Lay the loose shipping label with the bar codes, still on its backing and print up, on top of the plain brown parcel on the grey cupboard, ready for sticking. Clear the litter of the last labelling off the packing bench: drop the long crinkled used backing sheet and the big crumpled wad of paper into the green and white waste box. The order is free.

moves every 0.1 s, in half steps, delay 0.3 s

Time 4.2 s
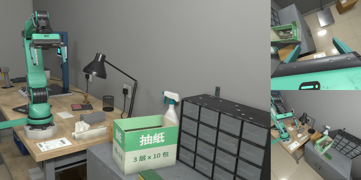C514 R413544527528582451413501451110

hold
R500516509504498502500
R501542521508496506500
R501578540517492510500
R500612557526488516500
R498636572532484521500
R494650579537484526469
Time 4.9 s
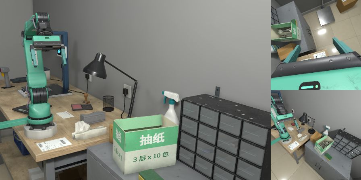C514 R413548529527584454413501450110

R491656582540482527500
R486656582541484530460
R484656581544482534460
R480654581547482537460
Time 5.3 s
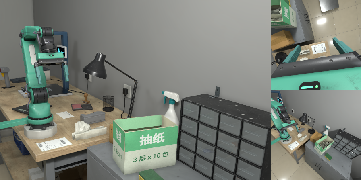C514 R413567539521593469417500444110

R474654580549482542460
R470652579550484545460
R466642573548484544470
R467626562544486543500
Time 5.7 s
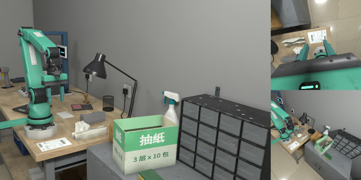C514 R410597554502600498424500435039

R466612555539488540500
R466604548534490536500
R466600546531490534500
R465602541527492528500
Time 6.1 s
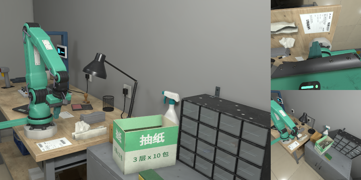C514 R405621566475594524431500428000

R464606540522492524500
R467594533515496516500
R476574522508498510500
R489544510
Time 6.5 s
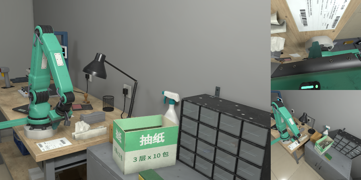C514 R399638573456582538435500424000

R496522505
R500506500500500500500
hold
R500500500
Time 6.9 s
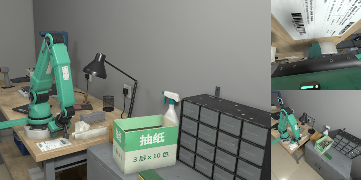C514 R395650577450576541436500423000

hold
hold
R500504500
R500506500
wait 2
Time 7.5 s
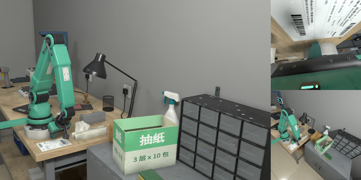C514 R395651577450576541436500423000

hold
R506502496497500497500
R510500493496498494500
R516500490493498492500
R519500487492498490500
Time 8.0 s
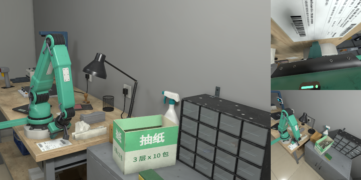C514 R395651577450576542436500423000

R519502487492498490500
R523502484490498489500
R528502482489498486500
R532502479486498483500
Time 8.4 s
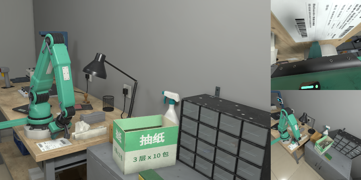C514 R397651576453579539436500423000

R532502479486498483500
R532502479486498483500
R530502479488498483500
R527500480489498486500
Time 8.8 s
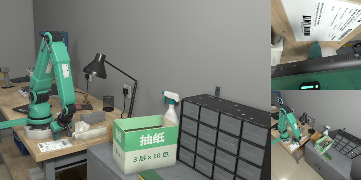C514 R400652574458584534437500422000

R520500485493498490500
hold
hold
hold
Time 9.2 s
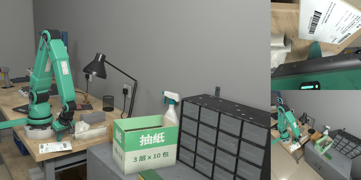C514 R406652570467591526439500421000

R506482492506492501500
R515466483515484505500
R529456467529470509500
R535462457543460511510
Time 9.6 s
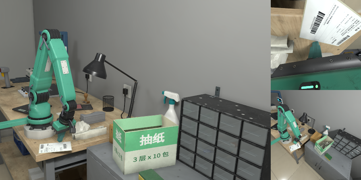C514 R407652569469592524439500421000

R540474448556452513506
R540486443566452511518
R539496441571454509500
R539502441575456504531
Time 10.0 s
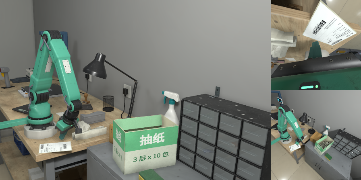C514 R412645563459585534453512412000

R536504442577460500500
R535508444579466497507
R531512444580470493500
R528518449581474491500
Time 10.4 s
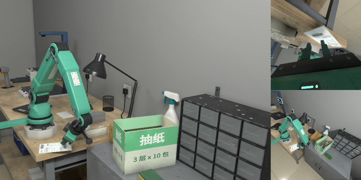C514 R419644553444565552476547415033

R523524456585478489500
R519528465583482488500
R513530482578486488500
R505528498570490491500
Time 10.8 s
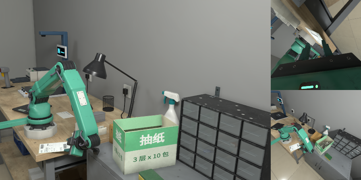C514 R424646544436539566491582443040

R490524517556492493500
R478518527541496497500
R480510524524498500500
hold
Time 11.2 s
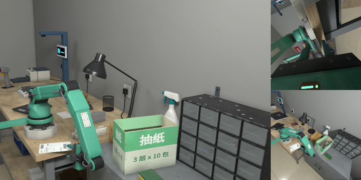C514 R426651541431511572500599485040

hold
hold
R489500510
R478500519500500500494
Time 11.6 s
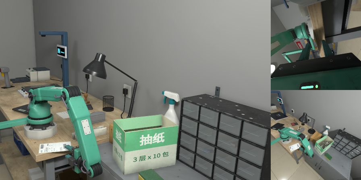C514 R423653544430501572500600499040

R470500526500502500500
R471500524
R480500519498500499494
hold
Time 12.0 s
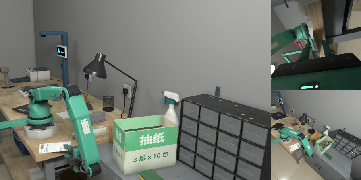C514 R421653546431501572500600499034

R497500503500500500494
hold
R500500500500500500494
hold
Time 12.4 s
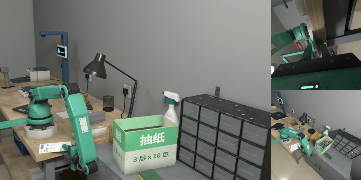C514 R418653549431501572501600499022

R500500500500500500494
hold
R500500500500500500497
hold
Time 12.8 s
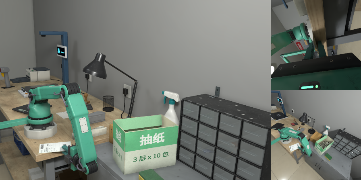C514 R418653549431501572501600499010

R500500500500500500497
R500500500
hold
hold
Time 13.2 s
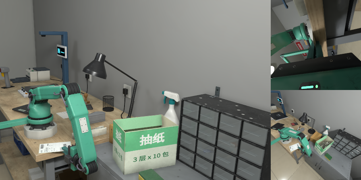C514 R418653549431501572501600499000

R500478500495500497500
R501452498486500498500
R505426498465500499500
R512418497446502502500
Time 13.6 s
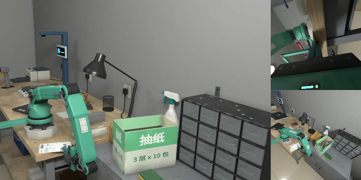C514 R418653549431501572500600499000

R520424496428504504500
R524436496419510504500
R527450495414516504500
R528456493415522502500
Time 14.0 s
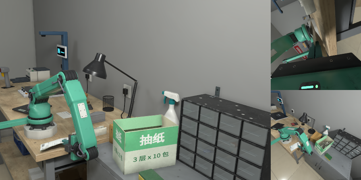C514 R419641549431516571501598478000

R530462492416526501500
R533464491419532500500
R535466492420538496500
R535466492424544493500
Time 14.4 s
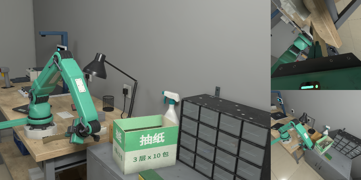C514 R423633548437548561495575434000

R535466492425548490500
R535466492429552487500
R537466491432558484500
R539464492437560479500
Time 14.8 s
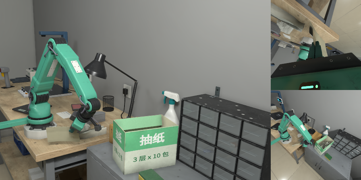C514 R429627546450574544478538410000

R541464493443564476500
R541462493447566471500
R540460494453570469500
R540458494457572465500
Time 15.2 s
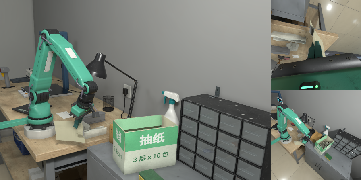C514 R436621545470592524451507413000

R542456495463574461500
R544454496468574454500
R546452497474576451500
R547452500482574448500
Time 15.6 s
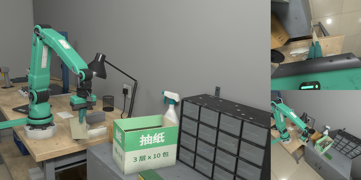C514 R443614544494600504420498440000

R547452502488574446500
R548452505494572442500
R550454510500570438500
R553460514508566435500
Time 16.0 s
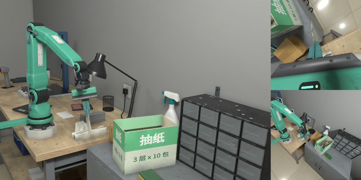C514 R450606544520597486404517478000

R562478522513560433500
R574498535520550432500
R591524551521534435500
R604544566522520438500
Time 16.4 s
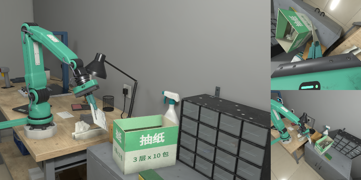C514 R459599545545585474415550516000

R612556583518502447500
R611558593511488457500
R592558591506484468500
R568556582507484475500
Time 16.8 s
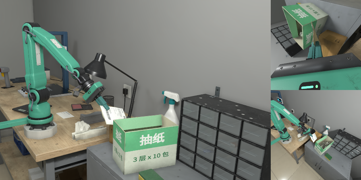C514 R474603553569567471444574538000

R538550560506490483500
R519540540506494487500
R508526521
hold
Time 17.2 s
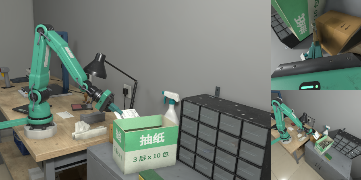C514 R487611565581555479455581538000

hold
hold
hold
R502500505
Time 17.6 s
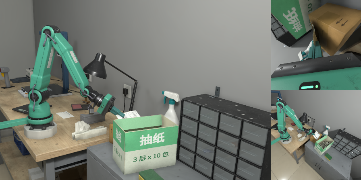C514 R490616570585550483459582539000

R501500512500498500525
R499496511
R495492506500500500540
R492488498500500500535
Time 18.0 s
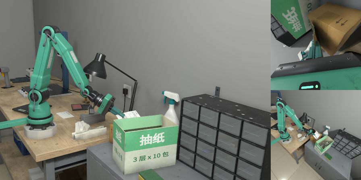C514 R490617571585551483459582539000

R490490498500502500539
R489492495
R488496497500502500522
hold
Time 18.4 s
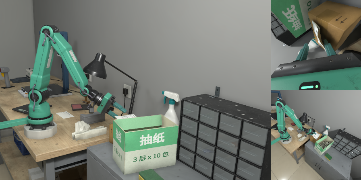C514 R489615572585550483459582539062

R492498498500500500505
R493500501
R490500502
R487500505
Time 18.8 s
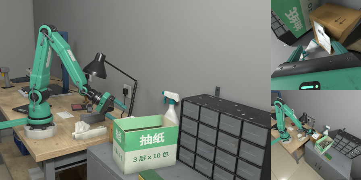C514 R487614571585550483459582539100

R486500507
hold
hold
hold
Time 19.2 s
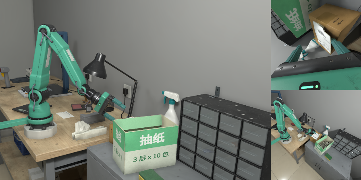C514 R486614572585551483459582539100

hold
R493502506500498504500
R488504512501498507500
R488504512
hold
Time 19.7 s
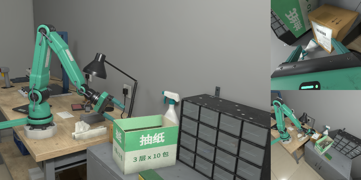C514 R485614572585551483459582539100

hold
hold
R497486503503500503500
R490474502504502506500
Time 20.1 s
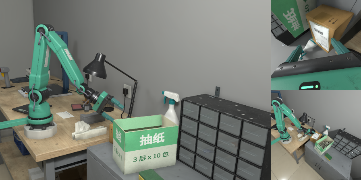C514 R483615574583553484456581539100

R477478492505506513500
R463500476507510519500
R443528462512516530500
R426548459516522541494
R410564467524526549500
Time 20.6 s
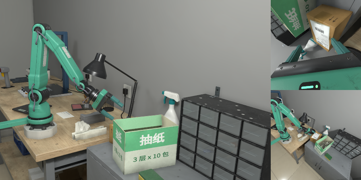C514 R482612574581556485454579541100

R400570482528528553494
R395572502534530555500
R393568516533532557494
R393564530532530559500
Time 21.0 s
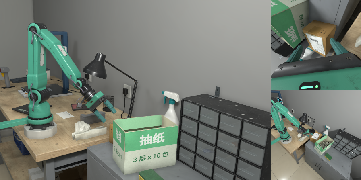C514 R473617569569570482446567551094

R395560541530528558497
R399552557526522558500
R406542564520514556500
R427530563514506546500
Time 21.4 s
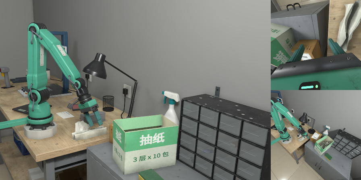C514 R453630570536592489440533573083

R450518552508500535500
R473508534505498522500
hold
hold
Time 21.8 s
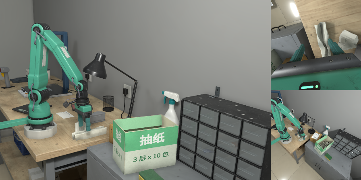C514 R437638580504600499442503581080

hold
hold
R498516499500500500496
R498534499
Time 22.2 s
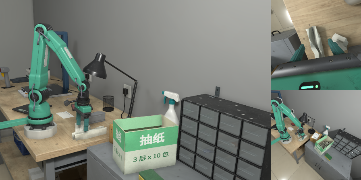C514 R434639584495600501441496581080

R496552498499500502495
R496560498
R496556498499500502495
R496546498
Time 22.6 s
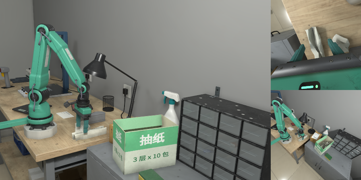C514 R433642584494600501441496581075

R498528499500500500500
hold
hold
R500500500500500500495
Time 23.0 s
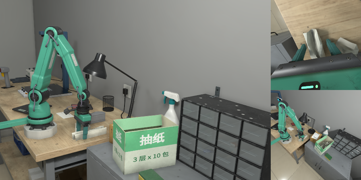C514 R433651584493600501441495581070

hold
R500500500500500500495
hold
R500500500500500500495
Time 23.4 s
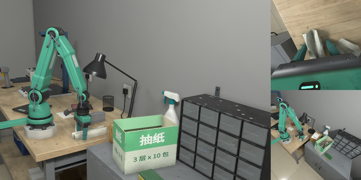C514 R433652584494600501441495581065

hold
R500500500500500500495
hold
R500500500500500500495
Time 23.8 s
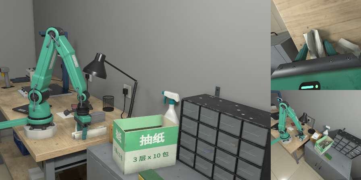C514 R433652584494600501441495581055

hold
hold
R500500500500500500495
hold
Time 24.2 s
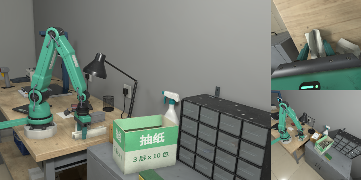C514 R433652584494600501441495581048

hold
R505478498
R510454492500504496500
R524424472496510485500
R536406451493516472500
R558394432490518464500
R578392426489518462500
R595394423488514464500
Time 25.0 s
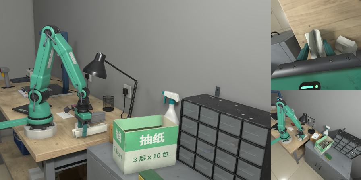C514 R434646582496600501443497582048

R605400425488512468500
R610406425489510471500
R612410424490510473500
R613412422489510475500
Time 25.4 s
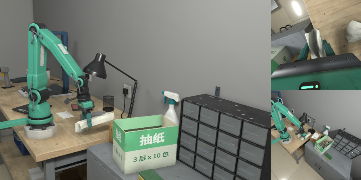C514 R446628571517598494452513587048

R611414422490510478500
R611416417492510479500
R610422415491510481500
R611430408491510481500
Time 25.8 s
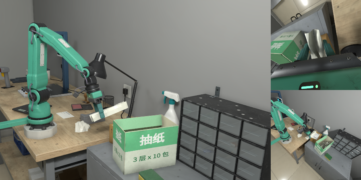C514 R465612558532594487461525588048

R610444401491510481500
R605468392491512481500
R600498385492514483500
R583532393493514486500
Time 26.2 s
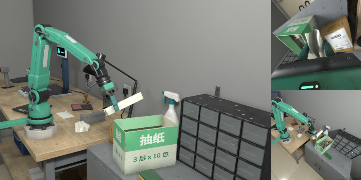C514 R484599544541589481469533589048

R565558407494512489500
R542570438
R523568464498504495522
R510546487
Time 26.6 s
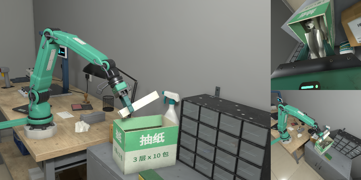C514 R501596526548584474479539590048

R502524496
R500508500
hold
hold
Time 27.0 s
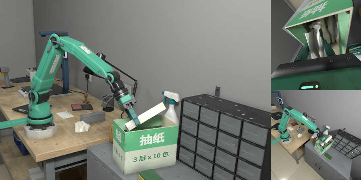C514 R506607518550582471484541590058

hold
hold
hold
hold
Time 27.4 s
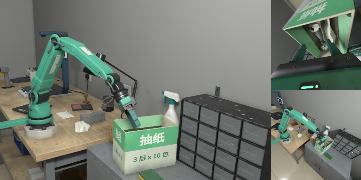C514 R507608518550582471484541590070

R500474504
R500444515502498501500
R498412541504496502500
R497396573507494503500
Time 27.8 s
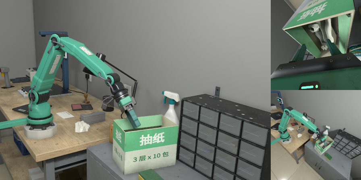C514 R507608518550582471484541590070

R494394603511492505500
R489396623512492508504
R483404636514490509500
R476408641513490510508
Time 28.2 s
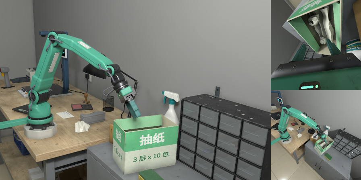C514 R506596524550583473482540590070

R469410642513490510500
R463410642514490513505
R455410640513490515500
R449412637512490517504
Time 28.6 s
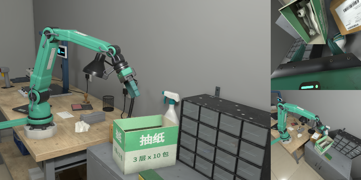C514 R504579545547586482476532591078

R440412633511490518500
R433412630510490522503
R424412626509488524500
R417412622507488528500
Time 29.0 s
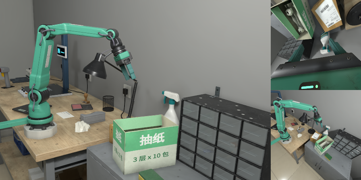C514 R496564568541591491468523592087

R405418615505488531500
R396426606505488533500
R383444591502488534500
R378462578500486533500
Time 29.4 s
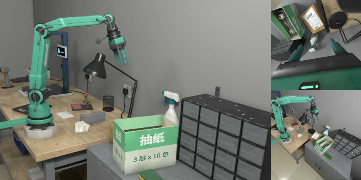C514 R484549588529596498460514591090

R390480557497488530500
R411490540497490525500
R446498521497494516500
R473500510
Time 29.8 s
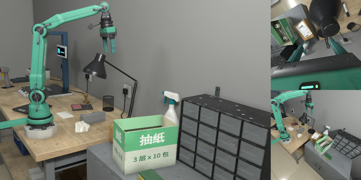C514 R466539604511599501452504588090

hold
hold
hold
R501524503
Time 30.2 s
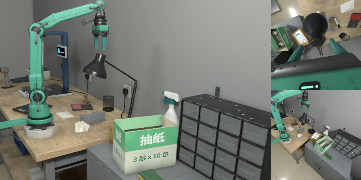C514 R454537609500600500448500585090

R500548504500502500478
R498564504
R498560504
R499542502
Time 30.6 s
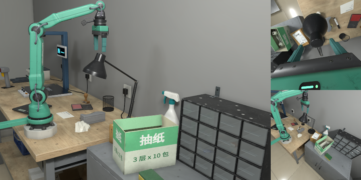C514 R454539610500600500448500585090

hold
hold
R500500500500500500460
R500500500500500500460
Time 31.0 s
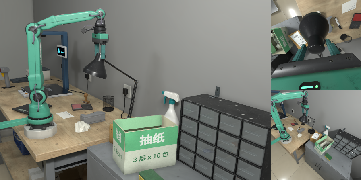C514 R454548610500600500448500586068

R500500500500500500490
R500500500500500500490
R500500500500500500490
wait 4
R506500492500494500500
R513500482500486500500
R523500469500476500500
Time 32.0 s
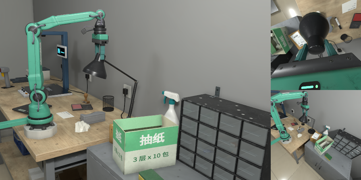C514 R454549610500600500448500586056

R531500462500470500500
R536500460500464500500
R538502460500460500500
R534500465500462500500
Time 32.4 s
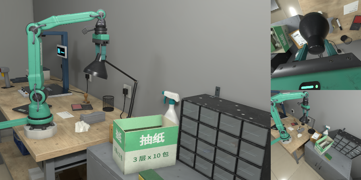C514 R456549607500600500443500582056

R530500470500472500532
R520498481500484500500
hold
hold
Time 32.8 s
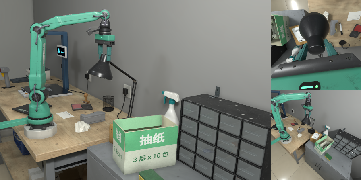C514 R462549600500600500427500568056

hold
hold
R497474501500498500500
R495448506501494498500
R484426515500476496500
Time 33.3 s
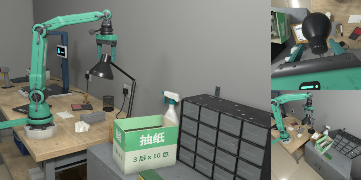C514 R464549598500600500423500564088

R473424525500454491500
R461444532499428484500
R452470537498410481500
R447498537494400480500
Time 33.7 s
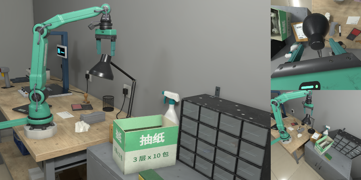C514 R462540600501600500419501559088

R446516536491396481500
R443536528489394482500
R441554523488394483500
R436584510484398486500
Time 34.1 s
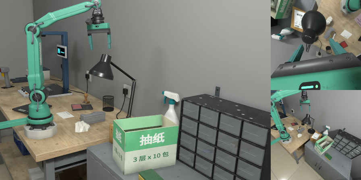C514 R455535606512599502401511512088

R432612499483402490500
R432634490483410494500
R431644488483414499503
R433650487483420503500
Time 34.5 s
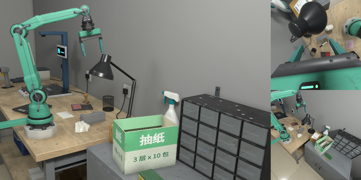C514 R445546609520598504414519452088

R436652486484422506507
R442654488484424510500
R448656489485426513505
R460658490487426518500
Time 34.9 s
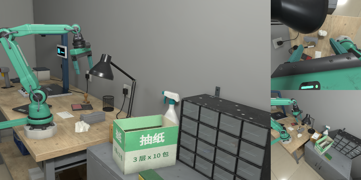C514 R433570607519598504448513415095

R472660494487428523504
R488658497490434526500
R498654499494440528500
R504642502495450524500
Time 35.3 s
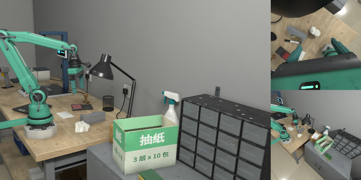C514 R425596605510599502488503401104

R507630503497458521500
R507606503500470515500
R507580503499478511503
R504548502499488506500
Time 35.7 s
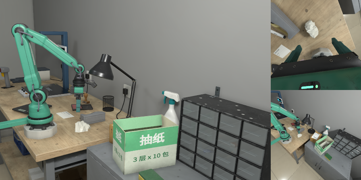C514 R425619605495600499519500402104

hold
hold
R500500500500500500500
hold
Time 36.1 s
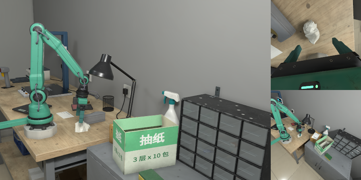C514 R426635605487599497534502406107

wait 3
R506522501500498500500
R512544503500494500500
R516566503502492501500
R514572502500492500495
R513570501
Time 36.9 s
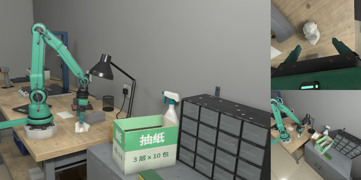C514 R426637606487599497535502406107

R508560502500496500494
R505538503
R502518501
hold
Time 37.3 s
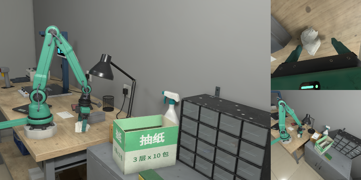C514 R428649606487599497539502408097

R500500500501500498495
R500500500
R500502500500500500495
hold
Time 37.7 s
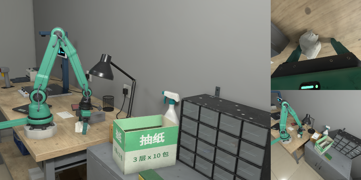C514 R429652606487599497540503408092

R500502500500500500495
R500502500500500500500
R501502498500500500495
hold
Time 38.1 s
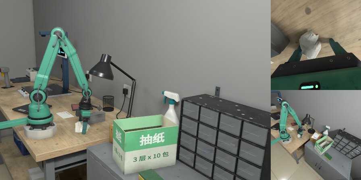C514 R429652606487599497540502408083

R500500496500500500495
hold
R500500496500500500495
hold
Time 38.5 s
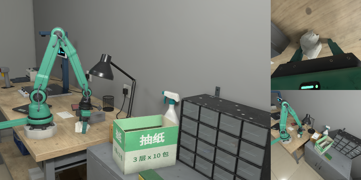C514 R429652607487599497539502408073

R501500498500500500495
hold
R500500500500500500495
hold
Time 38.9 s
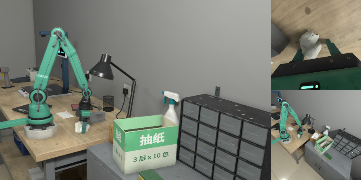C514 R429652606487599497539502408063

R500500500500500500495
hold
R500500500500500500495
hold
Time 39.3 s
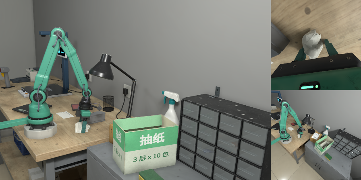C514 R429652606487599497539502408053

R500500500500500500495
hold
hold
R500500500500500500495
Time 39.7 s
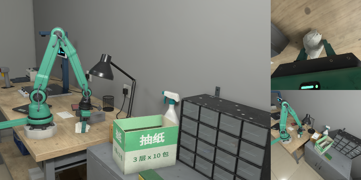C514 R429652606487599497539502408049

R500500500500500500495
R500500500500500500505
hold
R500502500500500500505
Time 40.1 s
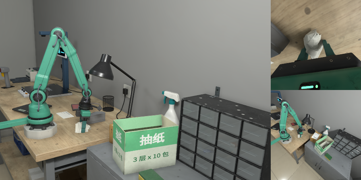C514 R429652606487599497539502408046

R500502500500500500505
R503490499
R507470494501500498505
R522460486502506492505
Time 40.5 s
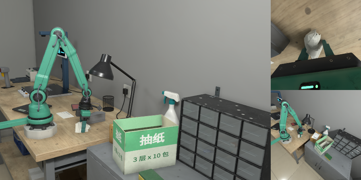C514 R429652606487599497539502408043

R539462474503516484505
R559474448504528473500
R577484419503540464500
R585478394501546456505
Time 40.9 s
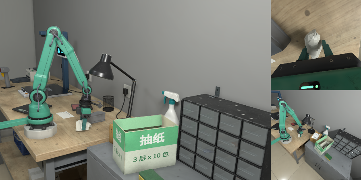C514 R431648605490599498538502408041

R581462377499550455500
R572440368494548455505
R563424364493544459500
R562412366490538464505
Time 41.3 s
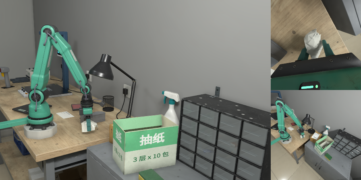C514 R443644592510600500516498401044

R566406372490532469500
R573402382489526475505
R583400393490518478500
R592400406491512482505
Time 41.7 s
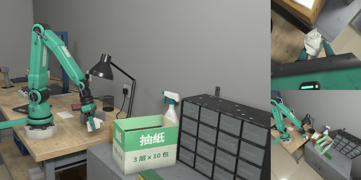C514 R455632571531595491491494401046

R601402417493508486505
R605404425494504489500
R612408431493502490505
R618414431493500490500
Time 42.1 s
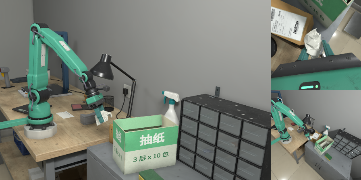C514 R469615554541590482479490403043

R621426429493500490505
R626450424493502490500
R626478419494502489505
R619516423494502489500
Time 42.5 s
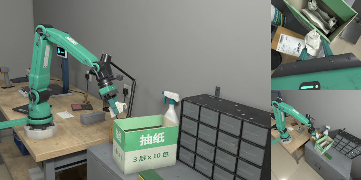C514 R488600542545587479477488403039

R605552436495502491505
R580574456
R551578475498500495505
R525560489499500497529
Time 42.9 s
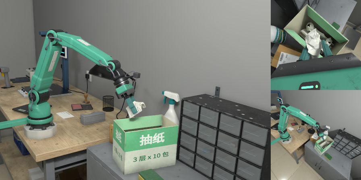C514 R508597529550583476476487404038

R508534497
R503514499
hold
hold
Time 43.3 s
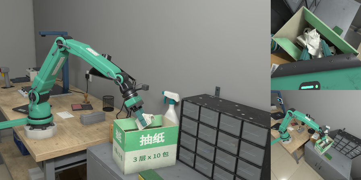C514 R517608524551582475475486404036

hold
hold
hold
hold
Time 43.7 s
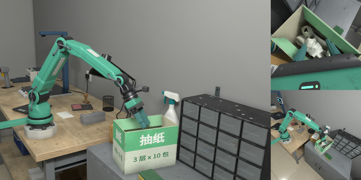C514 R517609524551582475475486404066

R497476501
R494452499500500500522
R477420494500502500500
R457404489501506503540
R434396485503508503527
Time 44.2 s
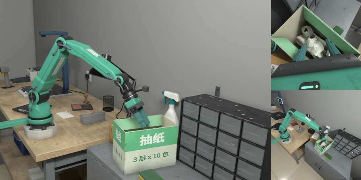C514 R517608524551582475475486404066

R426402483503510503500
R432420486503508503500
R448440489501506503500
R468464494501504503500
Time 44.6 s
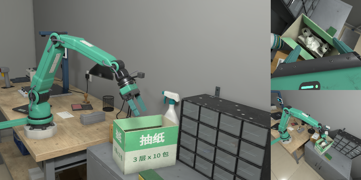C514 R509592522549583474472486405109

hold
hold
hold
hold
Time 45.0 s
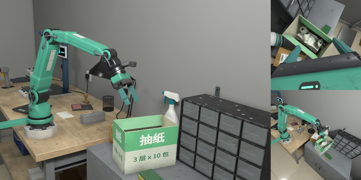C514 R501582521547584473469487406109

hold
hold
hold
hold
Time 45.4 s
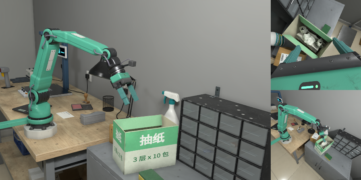C514 R501582521547584473469487406109

hold
hold
hold
hold
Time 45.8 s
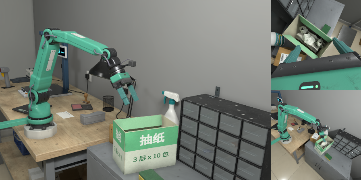C514 R501582521547584473469487406109

done
